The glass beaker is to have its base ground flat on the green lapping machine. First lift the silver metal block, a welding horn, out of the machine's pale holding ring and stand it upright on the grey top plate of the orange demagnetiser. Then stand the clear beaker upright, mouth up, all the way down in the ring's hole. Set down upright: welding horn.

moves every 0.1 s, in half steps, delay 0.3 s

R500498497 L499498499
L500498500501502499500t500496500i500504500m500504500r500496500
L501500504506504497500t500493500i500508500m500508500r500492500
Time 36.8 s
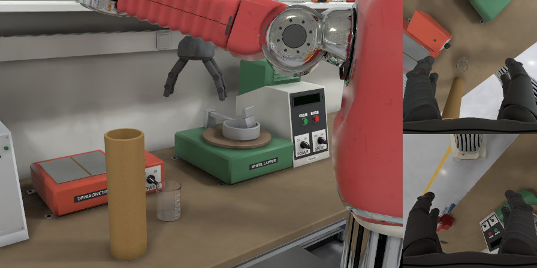C518 R615546506500600500403500523126t518426647i518574647m482574647r482426647e692499479 L497563533500600500597500477126t518574647i518426647m482426647r482574647e458497461

L504502510511508494500t500490500i500510500m500510500r500490500
L503504514517510491500t500490500i500510500m500510500r500490500
L503506520523514489500t500491500i500510500m500510500r500490500
L504510524527518487500t500494500i500510500m500510500r500490500
L506510525530518487500t500495500i500511500m500511500r500489500
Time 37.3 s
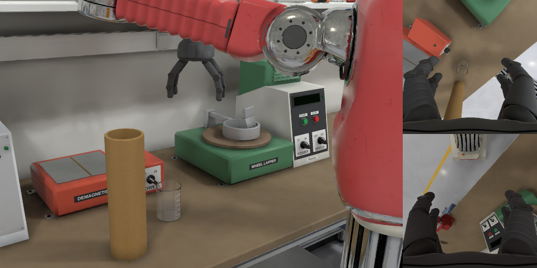C518 R615546506500600500403500523126t518426647i518574647m482574647r482426647e692499479 L498564535503600506596498473113t518565647i518436647m482436647r482564647e457500460

L507510527530518487500t500494500i500511500m500511500r500489500
L506512528530518487500t500493500i500511500m500511500r500489500
R500496500 L504512527530520487500t500492500i500511500m500511500r500489500
L512512534530520487500t500492500i500512500m500512500r500488500
L522512547528518486500t500492500i500512500m500512500r500488500
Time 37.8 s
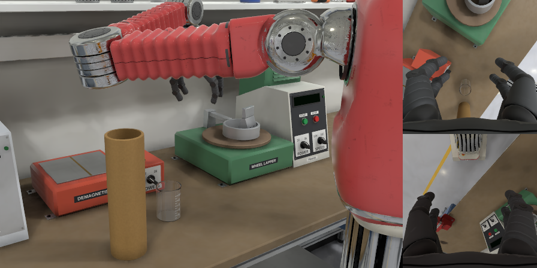C518 R615546506500600500403500523126t518426647i518574647m482574647r482426647e692499479 L500567543518594530590496457086t518554647i518452647m482452647r482548647e453529455

L537512559525516489500t500492500i500505500m500505500r500495500
L550510566520512491500t500492500i500505500m500505500r500495500
L554510568516508493500t500491500i500504500m500504500r500496500
L553506563510504496500t500498500i500501500m500501500r500499500e539538558
L551504556504502496500t500494499i500511498m500511498r500489498e553556563
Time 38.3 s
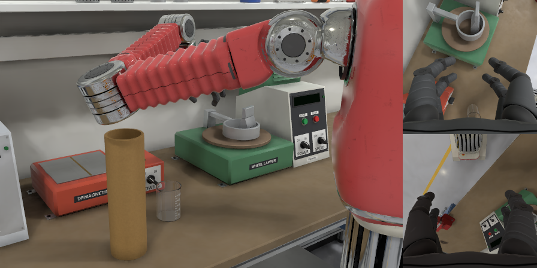C518 R615546506500600500403500523126t518426647i518574647m482574647r482426647e692499479 L507571556535581547581499442059t518541647i518466647m482466647r482534647e457546454

L558504560t500498500i500501500m500501500r500499500e561550569
L565506567t500495500
L568504570501500501500
L564512563
L490496501
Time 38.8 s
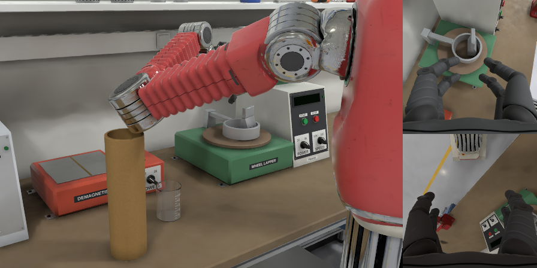C518 R615546506500600500403500523126t518426647i518574647m482574647r482426647e692499479 L522572574539577551579500439045t518533647i518472646m482472646r482528646e468555471

hold
L503502500
L500504500499500499500
hold
L496498499500500500500
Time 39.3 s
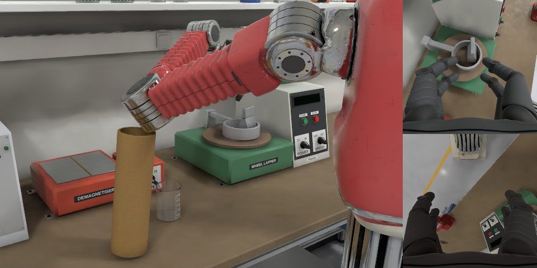C518 R616546506500600500403500523126t518426647i518574647m482574647r482426647e692499479 L525572578539577551579501439045t518530647i518470647m482470647r482530647e474556477

Le493488499
Le487482496
R499496499
hold
hold
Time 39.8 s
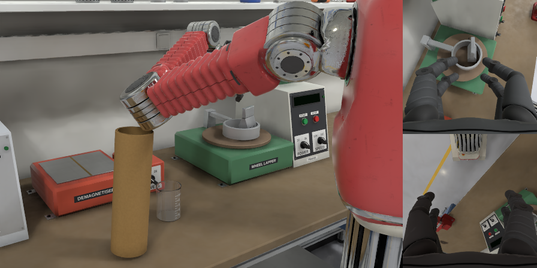C518 R615546506500600500403500523126t518426647i518574647m482574647r482426647e692499479 L525573578539577551579500439045t518530647i518470647m482470647r482530647e473556477

hold
hold
hold
hold
Le486478497
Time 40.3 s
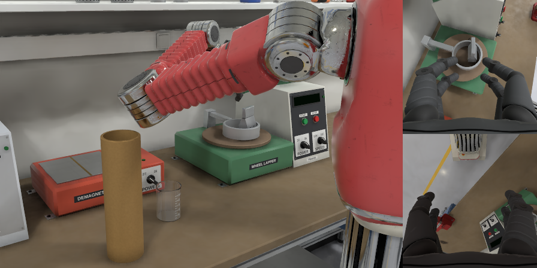C518 R615546506500600500403500523126t518426647i518574647m482574647r482426647e692498479 L525572578539577551579500439045t518530647i518470647m482470647r482530647e472554477

L501496499e476458496
Le476454496
Le480456497
L499498499e483460497
Le486464497
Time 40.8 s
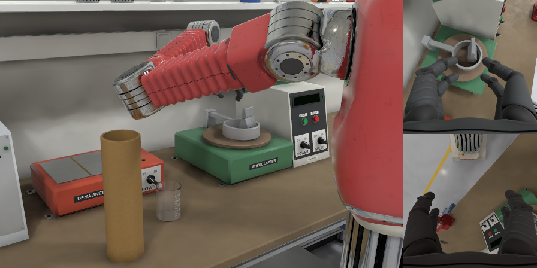C518 R615546506500600500403500523126t518426647i518574647m482574647r482426647e692499479 L525572578539577551579501439045t518530647i518470647m482470647r482530647e469549477

Le487466496
Le490466499
Le491472497
Le493472499
Le494474500
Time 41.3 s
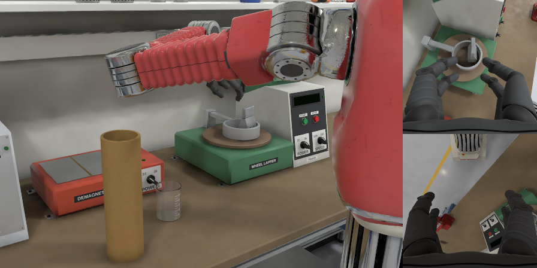C518 R615546506500600500403500523126t518426647i518574647m482574647r482426647e692498479 L525572578539577551579501439045t518530647i518470647m482470647r482530647e465539476

Le496474501
Le497474503
Le496478499
hold
L500498497e500490503
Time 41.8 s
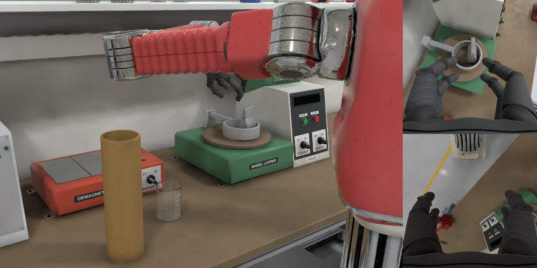C518 R615546506500600500403500523126t518426647i518574647m482574647r482426647e692499479 L525572578539577551579500439045t518530647i518470647m482470647r482530647e463531476

hold
hold
hold
L507500507t500498500i500503500m500503500r500497500
L519504518t500497500i500502500m500502500r500498500
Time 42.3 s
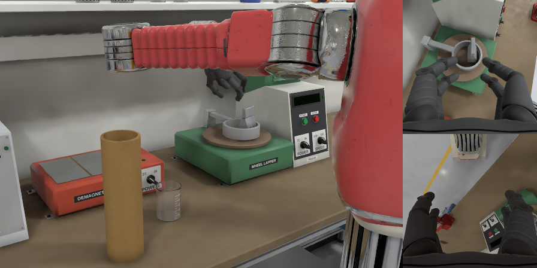C518 R615546506500600500403500523126t518426647i518574647m482574647r482426647e692499479 L525572578539577551579500439045t518530647i518470647m482470647r482530647e463527476

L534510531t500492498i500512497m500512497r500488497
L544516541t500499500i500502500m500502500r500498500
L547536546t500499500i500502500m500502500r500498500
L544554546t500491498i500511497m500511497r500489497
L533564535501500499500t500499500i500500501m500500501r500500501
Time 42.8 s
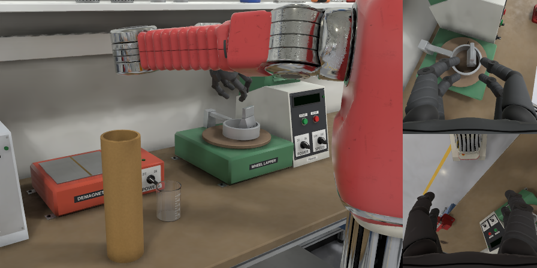C518 R615546506500600500403500523126t518426647i518574647m482574647r482426647e692499479 L530574584539577551579500439033t518525646i518476646m482476646r482524646e466529481

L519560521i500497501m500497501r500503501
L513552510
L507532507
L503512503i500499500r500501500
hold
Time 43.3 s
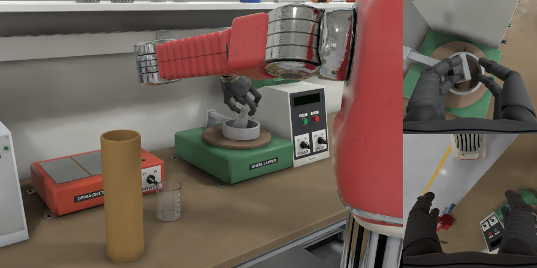C518 R615546506500600500403500523126t518426647i518574647m482574647r482426647e692499479 L539590593540577551579500439031t518524646i518477646m482477646r482523646e477537491

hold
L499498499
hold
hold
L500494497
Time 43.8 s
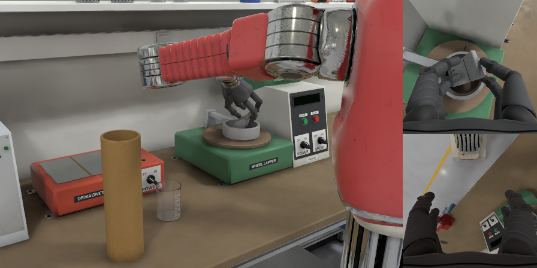C518 R615546506500600500403500523126t518426647i518574647m482574647r482426647e692499479 L540593594540576551579500439034t518525646i518475647m482475647r482525647e479539492

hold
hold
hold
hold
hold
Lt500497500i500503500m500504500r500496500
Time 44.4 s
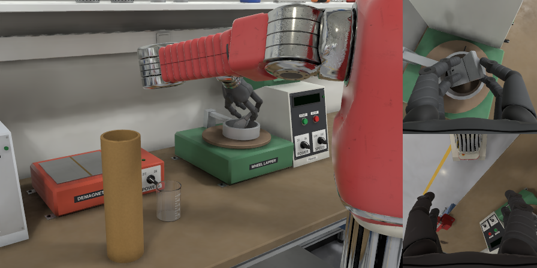C518 R615546506500600500403500523126t518426647i518574647m482574647r482426647e692499479 L540593594539576551579500439034t518525646i518475647m482475647r482525647e479539492

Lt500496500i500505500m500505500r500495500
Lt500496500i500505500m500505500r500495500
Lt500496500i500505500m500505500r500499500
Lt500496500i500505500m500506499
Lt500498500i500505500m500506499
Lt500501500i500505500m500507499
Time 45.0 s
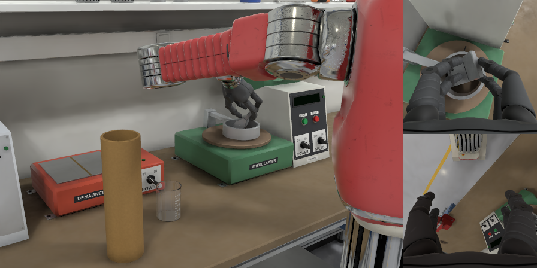C518 R615546506500600500403500523126t518426647i518574647m482574647r482426647e692499479 L540592594539576551579500439025t518521646i518480647m482478647r482523647e478539492

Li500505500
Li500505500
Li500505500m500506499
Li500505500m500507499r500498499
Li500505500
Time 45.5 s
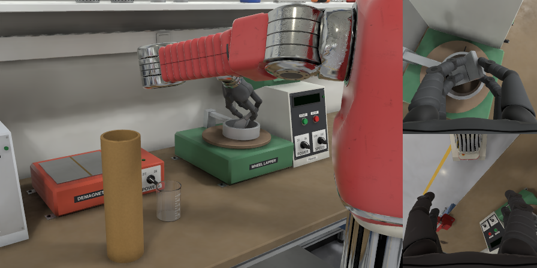C518 R615546506500600500403500523126t518426647i518574647m482574647r482426647e692499479 L540592594539576551579500439019t518522647i518487647m482481647r482524647e478539492

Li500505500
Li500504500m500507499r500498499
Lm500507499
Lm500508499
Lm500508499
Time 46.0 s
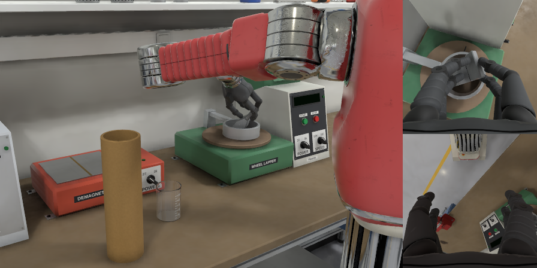C518 R615546506500600500403500523126t518426647i518574647m482574647r482426647e692499479 L540592594539576551579501439013t518522647i518494647m482482648r482526647e478539492

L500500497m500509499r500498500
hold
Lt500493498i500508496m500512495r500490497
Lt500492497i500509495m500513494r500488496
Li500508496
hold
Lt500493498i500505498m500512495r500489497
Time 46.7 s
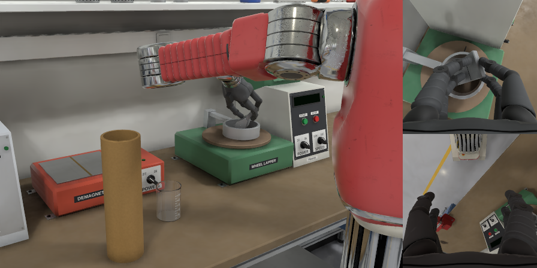C518 R615546506500600500403500523126t518426647i518574647m482574647r482426647e692499479 L540592594539576551579501439010t519523647i518497646m482484649r482527648e478539492

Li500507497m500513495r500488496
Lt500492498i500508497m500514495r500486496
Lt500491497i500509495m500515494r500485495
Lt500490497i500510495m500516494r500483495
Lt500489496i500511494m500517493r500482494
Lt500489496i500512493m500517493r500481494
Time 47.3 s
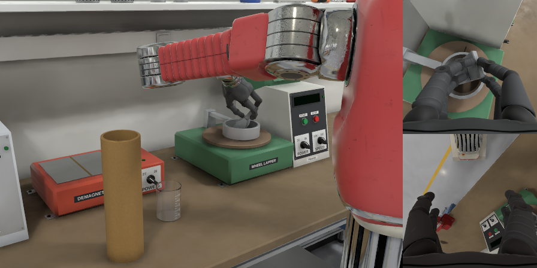C518 R615546506500600500403500523126t518426647i518574647m482574647r482426647e692499479 L540592594539576552579501439003t519520646i518501644m482488646r482525647e478539492

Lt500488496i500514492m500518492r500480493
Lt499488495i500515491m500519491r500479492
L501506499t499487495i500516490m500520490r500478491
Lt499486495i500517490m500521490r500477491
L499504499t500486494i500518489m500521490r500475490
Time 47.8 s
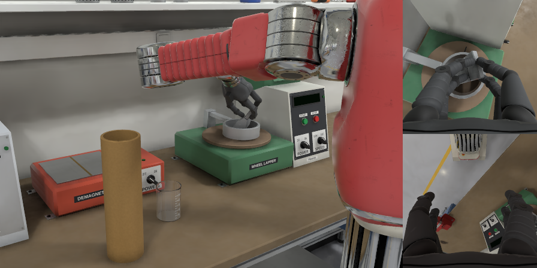C518 R615546506500600500403500523126t518426647i518574647m482574647r482426647e692499479 L540591594539576552579501439001t519519646i518501644m482490645r482524647e478538492

L494500500t500485494i500519488m500521490r500474490
L490498501t500487495i500516490m500517492r500477491
L484494504t500490496i500514492m500514494r500481493
L480492506t500492497i500512493m500510495r500483494
L477492509t499493498i500510494m500508497r500485495e500490503
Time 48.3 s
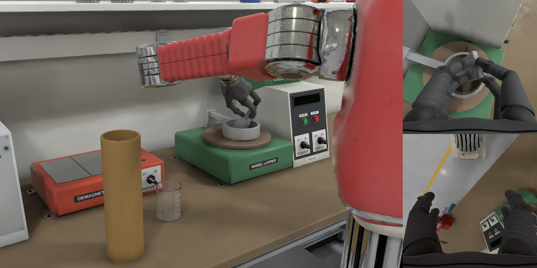C518 R615546506500600500403500523126t518426647i518574647m482574647r482426647e692499479 L539591594539576552579501439000t519518645i518502644m482494644r482523646e478538491

L476490510t499496499i500507496m500505498r500490497
L472490509t499498499i500505497m500502499r500494498
L476492507m500503498r500496498
L480494506
L486494503t500499500r500496499
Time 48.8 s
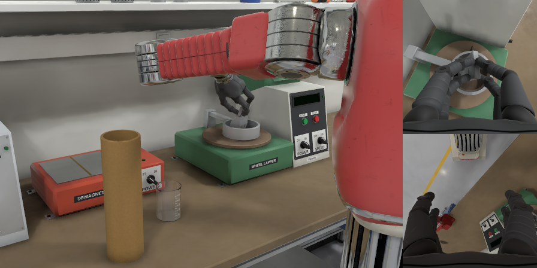C518 R615546506500600500403500523126t518426647i518574647m482574647r482426647e692498479 L533589597540576551579500439000t519517645i518501645m482495644r482520646e477537491

L489494503t500498500i500506497m500504498r500495498
L493496501t500497500i500507497m500505498r500493498
Lt500496499m500506498r500492498
Li500506497
hold
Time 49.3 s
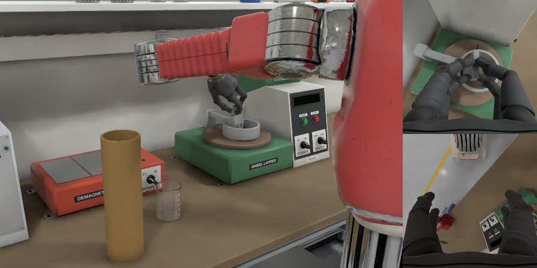C518 R615546506500600500403500523126t518426647i518574647m482574647r482426647e692498479 L528589598540576551579500439000t518517645i518502644m482495644r482521646e477537491

hold
L499496499t500498500i500503499m500503499r500496499
L497496500t500501500i500501500m500500499r500499500
Li500499500m500499500r500501500
hold
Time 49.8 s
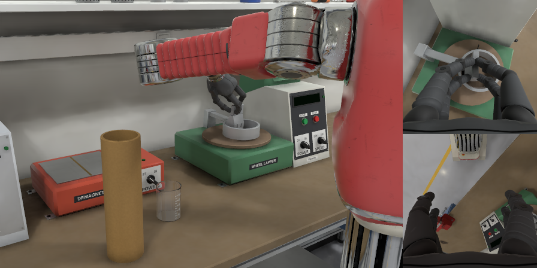C518 R615546506500600500403500523126t518426647i518574647m482574647r482426647e692498479 L528589598540576551579500439000t518516645i518502644m482496644r482521646e477537491

Lt500502500i500498500m500499500r500501500
Lt500502500i500498500m500499500r500501500
Lt500505500i500494500m500495500r500505500
Lt500509501i500486501m500486501r500509500
Lt500511501i500480502m500481502r500510500
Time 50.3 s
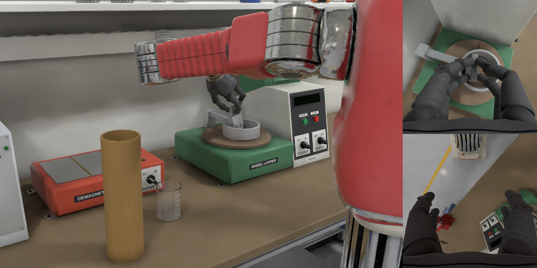C518 R615546506500600500403500523126t518426647i518574647m482574647r482426647e692498479 L528588599539576551579500439002t518518645i518500645m482494644r482523646e477536491

Li500480502m500484502
Lt500503500i500484501r500502500
hold
Lt500499500i500503500m500501500r500499500
L501504499t500496500i500505500m500504500r500495500
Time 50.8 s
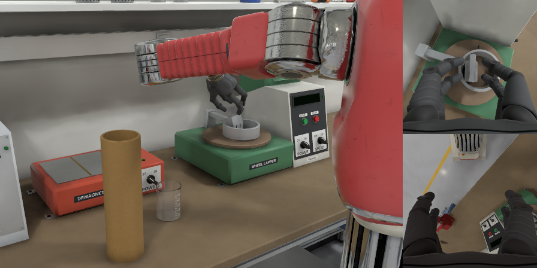C518 R615546506500600500403500523126t518426647i518574647m482574647r482426647e692498479 L528588599539576551579500439035t518530646i518479646m482475646r482533646e477536491

L504512499500502500500
L507516499500504500500t500496500i500505500m500504500r500495500
L507512499500504500500t500496500i500505500m500504500r500495500
L504504499i500505500m500504500r500495500
Lt500496500i500505500m500504500r500495500
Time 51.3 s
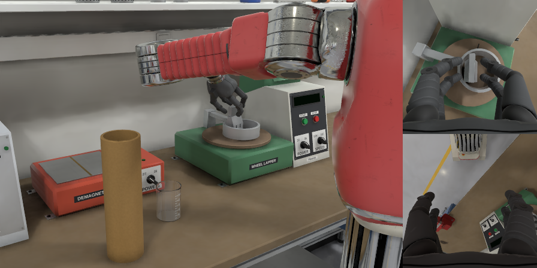C518 R615546506500600500403500523126t518426647i518574647m482574647r482426647e692498479 L528591599540577550578500438031t518526646i518479647m482477646r482529646e478537492

Lt500496500i500505500m500504500r500495500
Li500505500m500504500r500495500
Lt500496500i500505500m500504500r500495500
L500498497t500497501i500501500m500504500r500495500
Lt500497500i500499499m500504500r500495500
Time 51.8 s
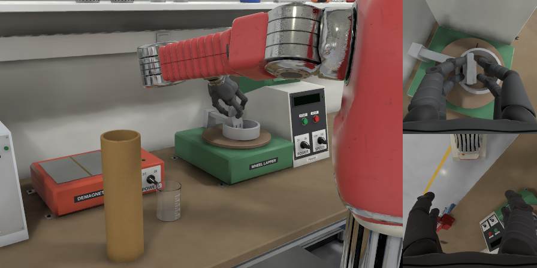C518 R615546506500600500403500523126t518426647i518574647m482574647r482426647e692498479 L529592599541577550578500437018t518520646i518486647m482482646r482521646e479538492

Lt500496500m500504500r500495500
Lt500495500i500499500m500504500r500495500
Lm500499500r500495500
Lt500501500m500501500r500499500
Lt500491496i500516493m500516493r500485493
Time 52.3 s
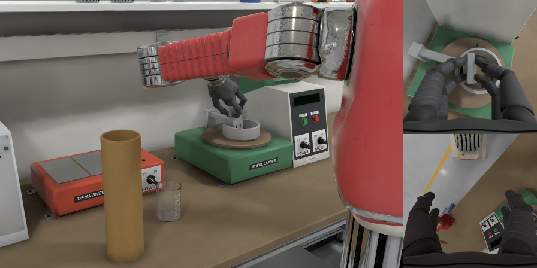C518 R615546506500600500403500523126t518426647i518574647m482574647r482426647e692498479 L529592599541577550578500437012t519515646i518486646m482487647r482515647e478538492

Lt500481490i500529485m500530484r500472484
Lt500474485i500536477m500538475r500463476
L500494497
L501482496i500534478
L503466497
L506440497
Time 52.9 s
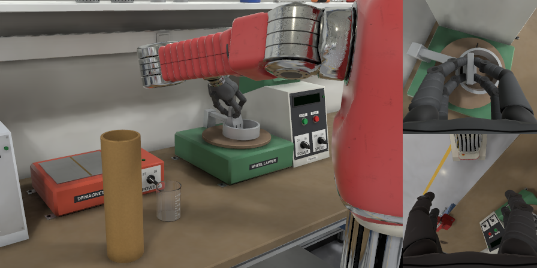C518 R615546506500600500403500523126t518426647i518574647m482574647r482426647e692498479 L529592599541577550578500437007t519512645i518489645m482489646r482512646e479538492

L504424493
L489418480500494500500
L464424465500486500500
L437454449500478500500
L422486440500474500500
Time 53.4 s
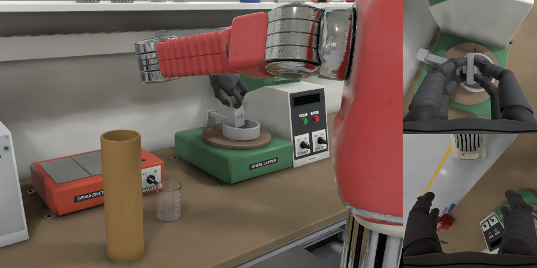C518 R615546506500600500403500523126t518426647i518574647m482574647r482426647e692498479 L530582598540577550578500437007t518511645i518489645m482489646r482512646e477535492

L413502437500472500500
L412504438501472499500
L415504441500472500500
L415504441500472500500
L411504443500472500500
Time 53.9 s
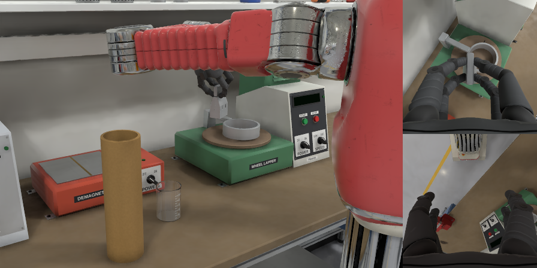C518 R615546506500600500403500523126t518426647i518574647m482574647r482426647e692498479 L513573585529577557589500454007t518511645i518489645m482489646r482512646e463528476

L411502445499474499500
L408502448499474499500
L405504448500472500500
L406504450499472501500e485474441
L406502453499472501500
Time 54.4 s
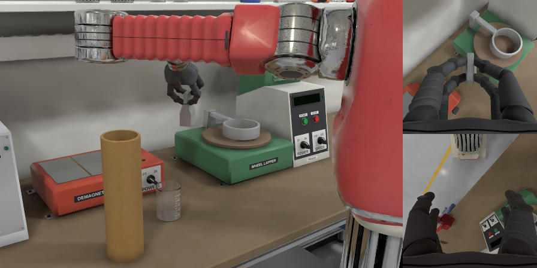C518 R615546506500600500403500523126t518426647i518574647m482574647r482426647e692498479 L489575570514576563598500479007t518511645i518489645m482489646r482512646e453519456

L404502455500472500500
L404504455500472500500
L402502460500472500500
L401504461500472500500
L401504461500472500500
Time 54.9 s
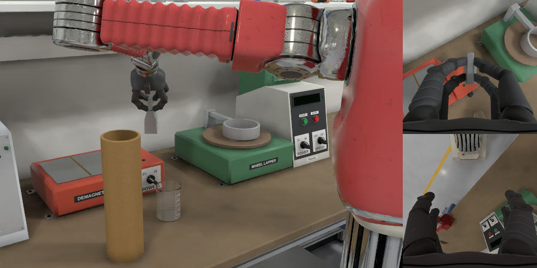C518 R615546506500600500403500523126t518426647i518574647m482574647r482426647e692499479 L462577557497577564600500506007t518511645i518489645m482489646r482512646e450511440

L399502462500472503500
L399506462499472501500e498502484
L406512467500474500500e499506490
L423528475500478500500
L443544481500484500500
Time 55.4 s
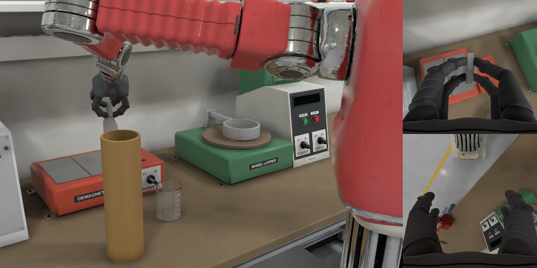C518 R615546506500600500403500523126t518426647i518574647m482574647r482426647e692499479 L434579546479577561595500532007t518511645i518489645m482489646r482512646e450507432

L473540490501492501500
L490532493
L499514496
hold
hold
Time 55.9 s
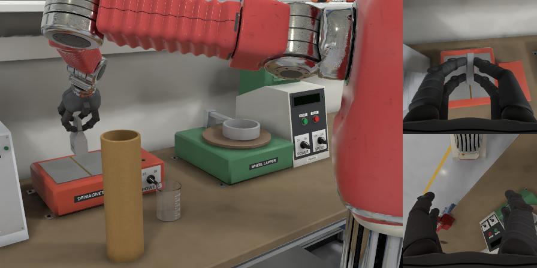C518 R615546506500600500403500523126t518426647i518574647m482574647r482426647e692498479 L416588540469577557588500548007t518511645i518489645m482489646r482512646e449509433

hold
hold
L503496500
hold
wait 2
L500506500
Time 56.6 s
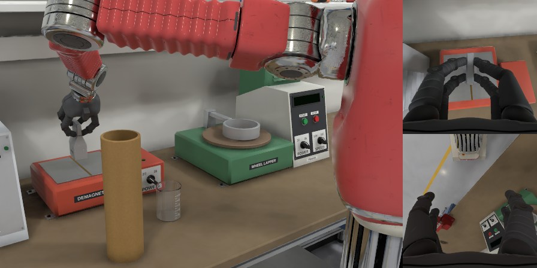C518 R615546506500600500403500523126t518426647i518574647m482574647r482426647e692498479 L416591540469576557588500548007t518511645i518489645m482489646r482512646e449509434

L501518499
L500524497
L500522497
L500516497
L500510497
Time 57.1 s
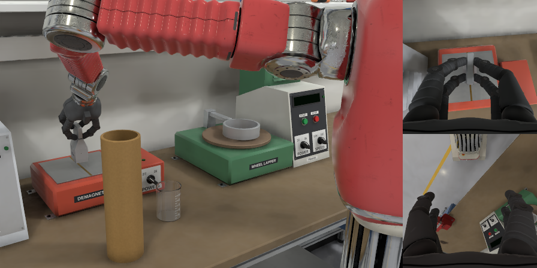C518 R615546506500600500403500523126t518426647i518574647m482574647r482426647e692498479 L416594540469576557588500548007t518511645i518489645m482489646r482512646e449510435

L500502500
L500500500
hold
hold
Lt500482491i500527486m500530483r500471484
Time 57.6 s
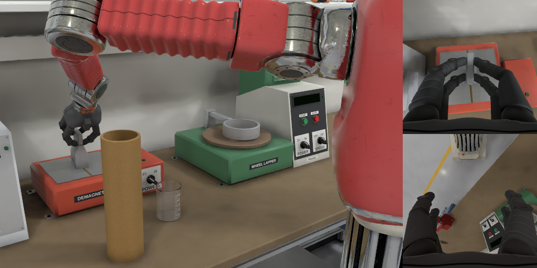C518 R615546506500600500403500523126t518426647i518574647m482574647r482426647e692498479 L416598540469576557588500548007t518511645i518489645m482489646r482512646e449511437

L500498497t500494498i500510497m500511496r500489496
Lt500501500i500500501m500500501r500500501
Li500499500m500499500r500501500
Lt500500499
Lt500500499i500500499m500500499r500500499
Lt500502499i500498499m500498499r500502499
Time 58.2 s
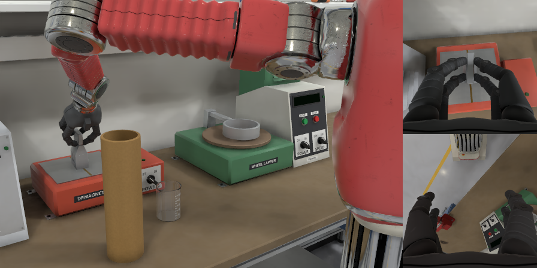C518 R615546506500600500403500523126t518426647i518574647m482574647r482426647e692498479 L416597540469576557588500548010t519514646i518487647m482487647r482513647e449511437

Lt500507500i500492500m500491500r500508500
L499498499t500512501i500488500m500486500r500513500
Lt500513501i500487500m500486500r500513500
L499498499t500512501i500488501m500488501r500512501
Lt500511501i500488501m500489501r500511501
Lt500511500i500488500m500489500r500511500
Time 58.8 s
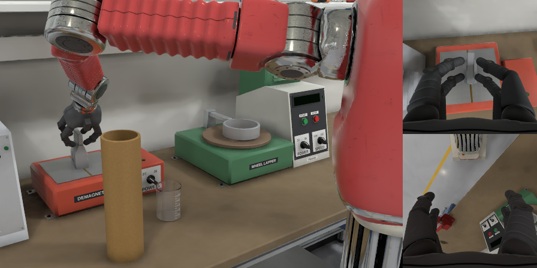C518 R615546506500600500403500523126t518426647i518574647m482574647r482426647e692498479 L416598540469576557588500548025t518521646i518480646m482479646r482520646e449511437

Lt500511500i500488500m500489500r500511500
Lt500511500i500488500m500489500r500512500
Lt500511500i500488500m500488500r500512500
Lt500511500i500488500m500488500r500512500
Lt500509500i500490500m500490500r500510500
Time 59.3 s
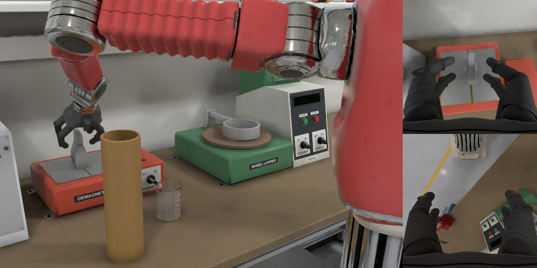C518 R615546506500600500403500523126t518426647i518574647m482574647r482426647e692498479 L416598540469576557588500548062t518540647i518462647m482462647r482538647e449511437

Lt500505500i500494500r500506500
hold
hold
L501488496
L504476493
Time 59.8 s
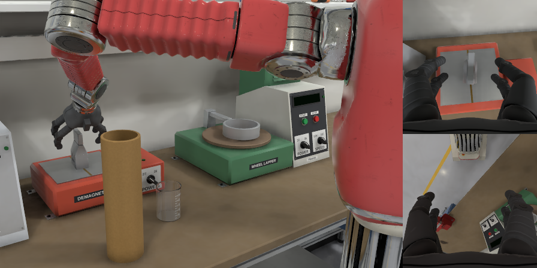C518 R615546506500600500403500523126t518426647i518574647m482574647r482426647e692498479 L416598540469576557588500548093t519555647i518446647m482446647r482554647e449511437

L507458487
L511440480
L524432470496500499500
L544434462491500494500
L566462459486502492500
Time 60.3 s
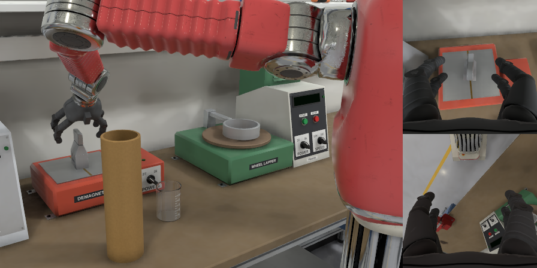C518 R615546506500600500403500523126t518426647i518574647m482574647r482426647e692498479 L417591538469576557588500548093t519555647i518446647m482445647r482554647e449509434

L580500458480502489500
L586522461476502487500
L587526463476502487500
L589528461476502487500e499506507
L586530461477502489500
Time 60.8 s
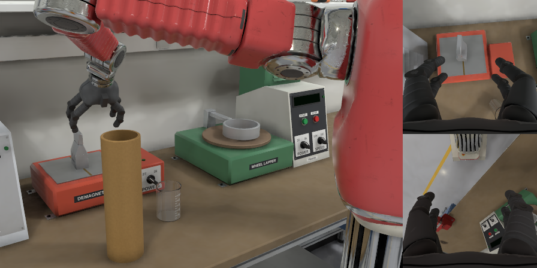C518 R615546506500600500403500523126t518426647i518574647m482574647r482426647e692498479 L433583527475585547588500547094t519555647i518446647m482445647r482554647e450501424

L587534463479500487500
L586536464479500487500
L587538463480502489500
L583540464482502490500
L573538466483502492500
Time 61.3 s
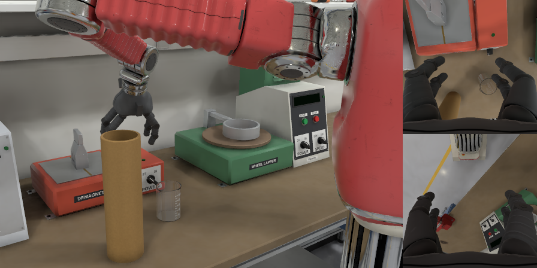C518 R615546506500600500403500523126t518426647i518574647m482574647r482426647e692498479 L458592517485595528589500546094t519555647i518446647m482445647r482554647e450502426

L561532473486500492500
L545524480490500493500
L531518486493500496500
L516508493
hold
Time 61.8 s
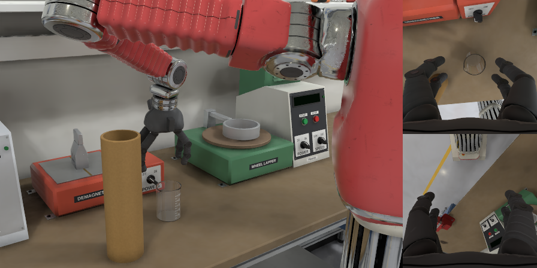C518 R615546506500600500403500523126t518426647i518574647m482574647r482426647e692498479 L478603508493599513589500545094t519555647i518446647m482445647r482554647e450505434

hold
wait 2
L499508499t500495500i500502500m500501500r500498500
L500522500t500493500i500504500m500503500r500496500
L499538501i500504500
L499552501t500498500i500504500m500504500r500496500
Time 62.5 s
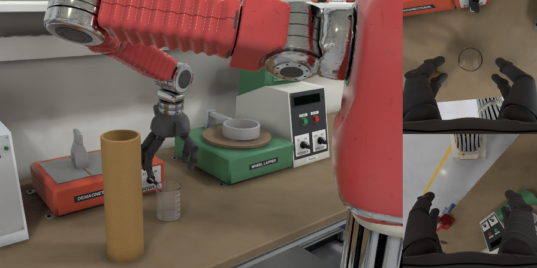C518 R615546506500600500403500523126t518426647i518574647m482574647r482426647e692498479 L481605506494599511589500545094t519555647i518446647m482445647r482554647e450507436

L499560501i500504500m500504500r500496500
L499556501i500505500r500496500
L499544501t500498500i500505500m500504500r500496500
L500528500t500497500i500505500m500504500r500496500
L500512500t500497500i500505500m500504500r500495500
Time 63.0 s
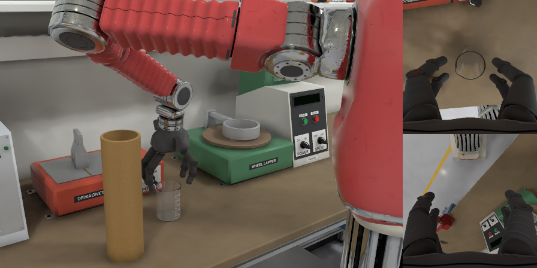C518 R615546506500600500403500523126t518426647i518574647m482574647r482426647e692498479 L481616507494599511589500545082t519549647i518451647m482449647r482549647e450511442

L500502500t500497500i500505500m500504500r500495500
Li500505500m500504500r500495500
Lt500497500i500505500m500504500r500495500
Lt500496500i500505500m500504500r500495500
Lt500495500i500505500m500505500r500495500
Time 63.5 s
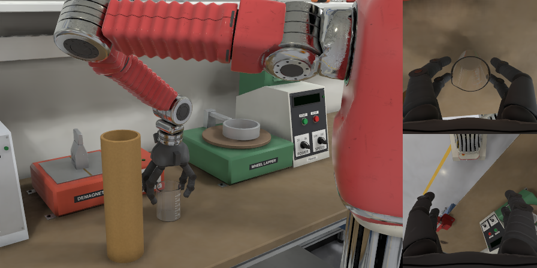C518 R615546506500600500403500523126t518426647i518574647m482574647r482426647e692498479 L481624507494599511589500545072t519546647i518458647m482455647r482543647e450514446

Lt500495500i500505500m500505500r500495500
Lt500495500i500505500m500505500r500495500
Lt500495500i500505500m500505500r500495500
Lt500495500i500500499m500501500r500499500
Lt500495500
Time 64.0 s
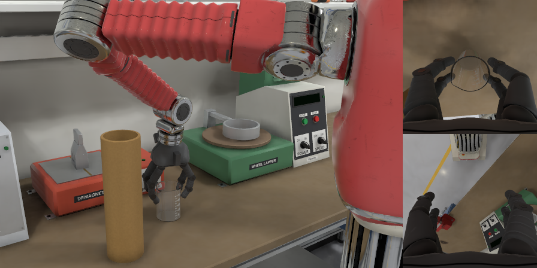C518 R615546506500600500403500523126t518426647i518574647m482574647r482426647e692498479 L481624507494599511589500545059t519539647i518465647m482461647r482536647e450514446

Lt500492498i500513497m500513497r500487497
Lt500484496i500528493m500528493r500474493
Lt500477493i500537488m500538488r500465488
Li500535488m500536489
Li500533488m500534489r500465488
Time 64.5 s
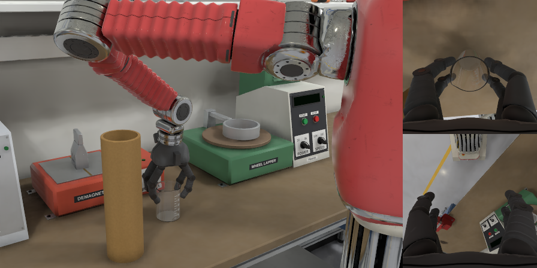C518 R615546506500600500403500523126t518426647i518574647m482574647r482426647e692498479 L481624507495599511589500545051t519534647i518467646m482463647r482534647e450514446

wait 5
L500482500
L500464500
L503442503
L509426511
L519416530e499498490
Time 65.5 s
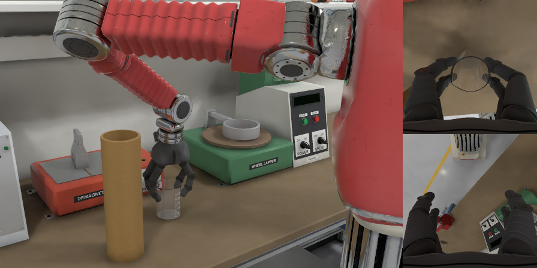C518 R615546506500600500403500523126t518426647i518574647m482574647r482426647e692498479 L481622508495599511589500545048t519533646i518469646m482465646r482534646e450514445

L530412546
L537416556
L540420562
L540422565
L543424568
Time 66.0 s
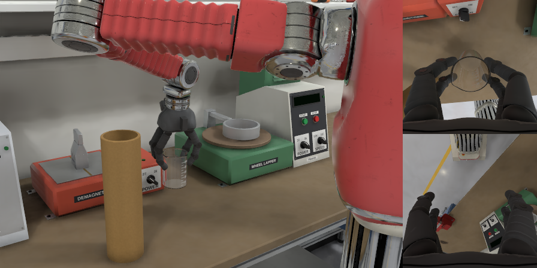C518 R615546506500600500403500523126t518426647i518574647m482574647r482426647e692498479 L485601515494599511589500545048t519533646i518469646m482465646r482534646e450512442

L546434573
L550446577
L553460583
L557470587
L557482587e556530589
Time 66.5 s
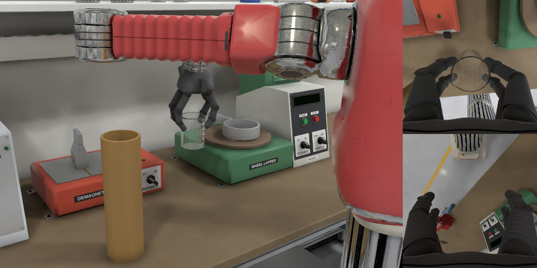C518 R615546506500600500403500523126t518426647i518574647m482574647r482426647e692498479 L497582534495599511589500545048t519533646i518469646m482465646r482534646e454520458

L556490589e563520587
L557496590e568518582
L557498590e575516577
L556498589e580508573
L556496589
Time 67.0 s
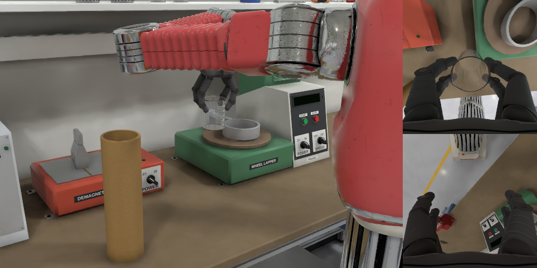C518 R615546506500600500403500523126t518426647i518574647m482574647r482426647e692499479 L512577559495599510589500545048t519533646i518469646m482465646r482534646e468528483

L557496587
L557498587
L549504579
L541510566
L524516541
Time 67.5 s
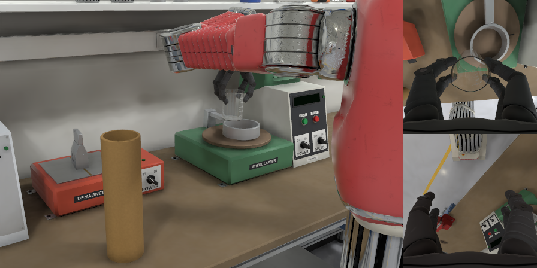C518 R615546506500600500403500523126t518426647i518574647m482574647r482426647e692498479 L527577582495599510589500545048t519533646i518469646m482465646r482534646e492530504

L511518520
L500512506
hold
L499498499
hold
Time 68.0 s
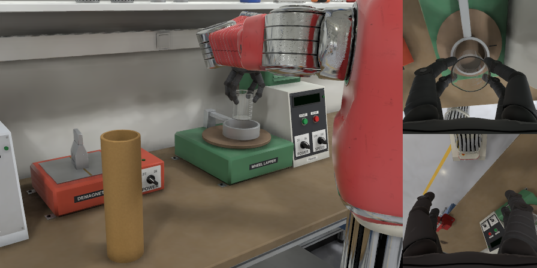C518 R615546506500600500403500523126t518426647i518574647m482574647r482426647e692498479 L536582597494599510589500545048t519533646i518469646m482465646r482534646e512529513

L499496499
hold
L500502497
L500514497i501533489m501534489r501465488
L499530499
L499546499
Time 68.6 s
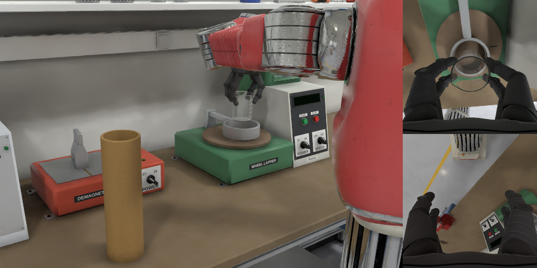C518 R615546506500600500403500523126t518426647i518574647m482574647r482426647e692499479 L536582597494599511589500545048t519533646i518469646m482465646r482534646e512530513

L500548497
L500538497e503512500
L500524497t499478493i501533489m501534489r501465488
L499512499i501533489m501534489r501465488
L499506499i501533489m501534489r501465488
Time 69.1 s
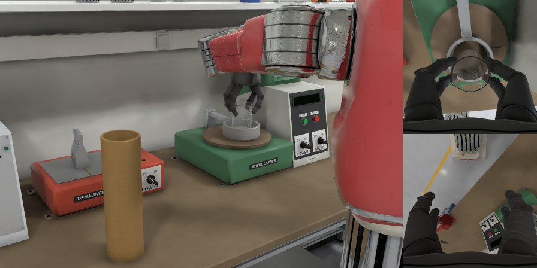C518 R615546506500600500403500523126t518426647i518574647m482574647r482426647e692499479 L536592597494599511589500545048t519533646i518469646m482465646r482534646e513534512

L500502497i501533489m501534489r501465488
Li501533489m501534489r501465488
Li501533489m501534489r501465488
Li501533489m501534489r501465488
Li501533489m501534489r501465488
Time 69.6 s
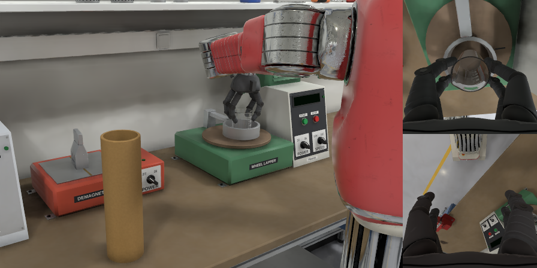C518 R615546506500600500403500523126t518426647i518574647m482574647r482426647e692498479 L536597597494599511589500545048t519533646i518469646m482465646r482534646e513536512

Li501533489m501534489r501465488
Lt500489497i501517496m501518496r501482496
Lt500500501i500501500m500501500r500499500
L499496499t500501500i500499500m500499500r500501500
hold
Lt500500499m500499500
Li500499500r500501500
Lt500504500i500495500m500496500r500504500
Lt499509500i500489500m500492500r500509500
Lt499512500i500487500m500490500r500511500
Lr500508500
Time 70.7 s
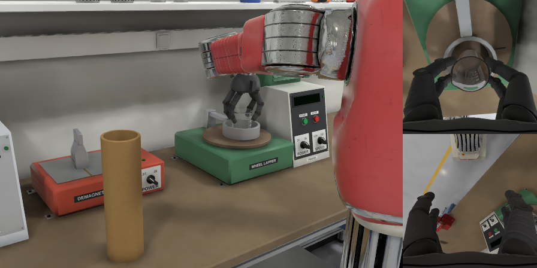C518 R615546506500600500403500523126t518426647i518574647m482574647r482426647e692498479 L536597597494599511589500545054t519536646i518466646m482462647r482537646e513536512

Lt500504500m500497500r500504500
hold
hold
L500488497t500501500i500498500m500498500r500502500
L500476497t500505500i500495500m500495500r500505500
L500458497t500508500i500492500m500491500r500508500
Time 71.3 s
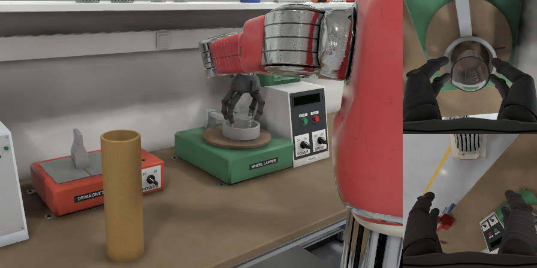C518 R615546506500600500403500523126t518426647i518574647m482574647r482426647e692498479 L536597597494599511589500545079t518548646i518453646m482453647r482547647e513536512

L501442496t500510500i500490500m500490500r500510500
L508424486t500511501i500489500m500489500r500511500
L517416474t500510501i500488500m500489500r500512500
L525422460t500511500i500488500m500489500r500512500
L531444452t500512500i500489500m500489500r500511500e470486490
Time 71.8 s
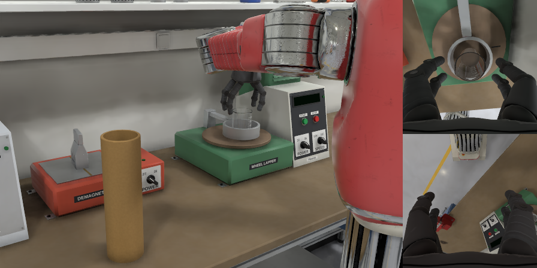C518 R615546506500600500403500523126t518426647i518574647m482574647r482426647e692498479 L536587596494599511589500545098t518557646i518443647m482443647r482557647e512532512

L527462459t500507500i500493500m500492500r500507500e477490492
L518476473t500503500e490496496
L508488486i500499500m500499500r500501500e496498499
hold
hold
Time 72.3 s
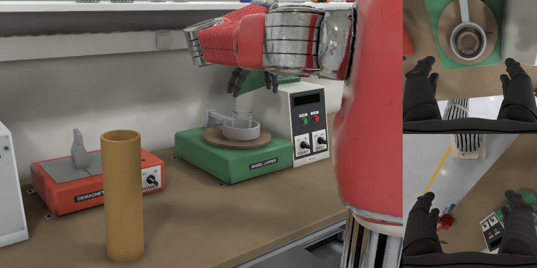C518 R615546506500600500403500523126t518426647i518574647m482574647r482426647e692498479 L543571586494599512589500545126t518574647i518427646m482426647r482573647e505528511

hold
hold
hold
hold
hold
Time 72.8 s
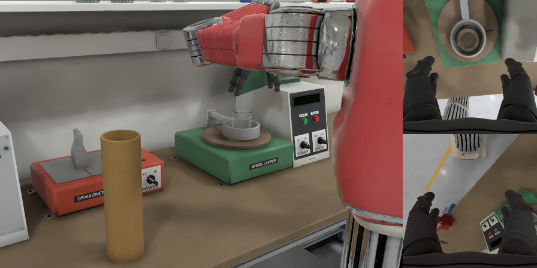C518 R615546506500600500403500523126t518426647i518574647m482574647r482426647e692499479 L544571585494599511589500545126t518574647i518426646m482426647r482574647e504527510

hold
hold
hold
hold
hold
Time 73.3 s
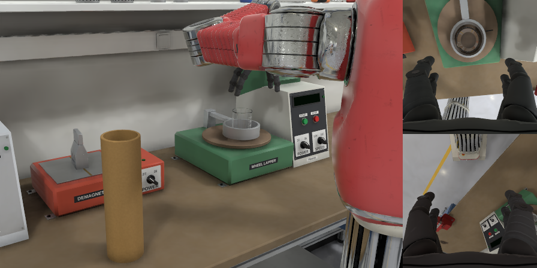C518 R615546506500600500403500523126t518426647i518574647m482574647r482426647e692499479 L544571586494599511589500545126t518574647i518426646m482426647r482574647e504527510

done
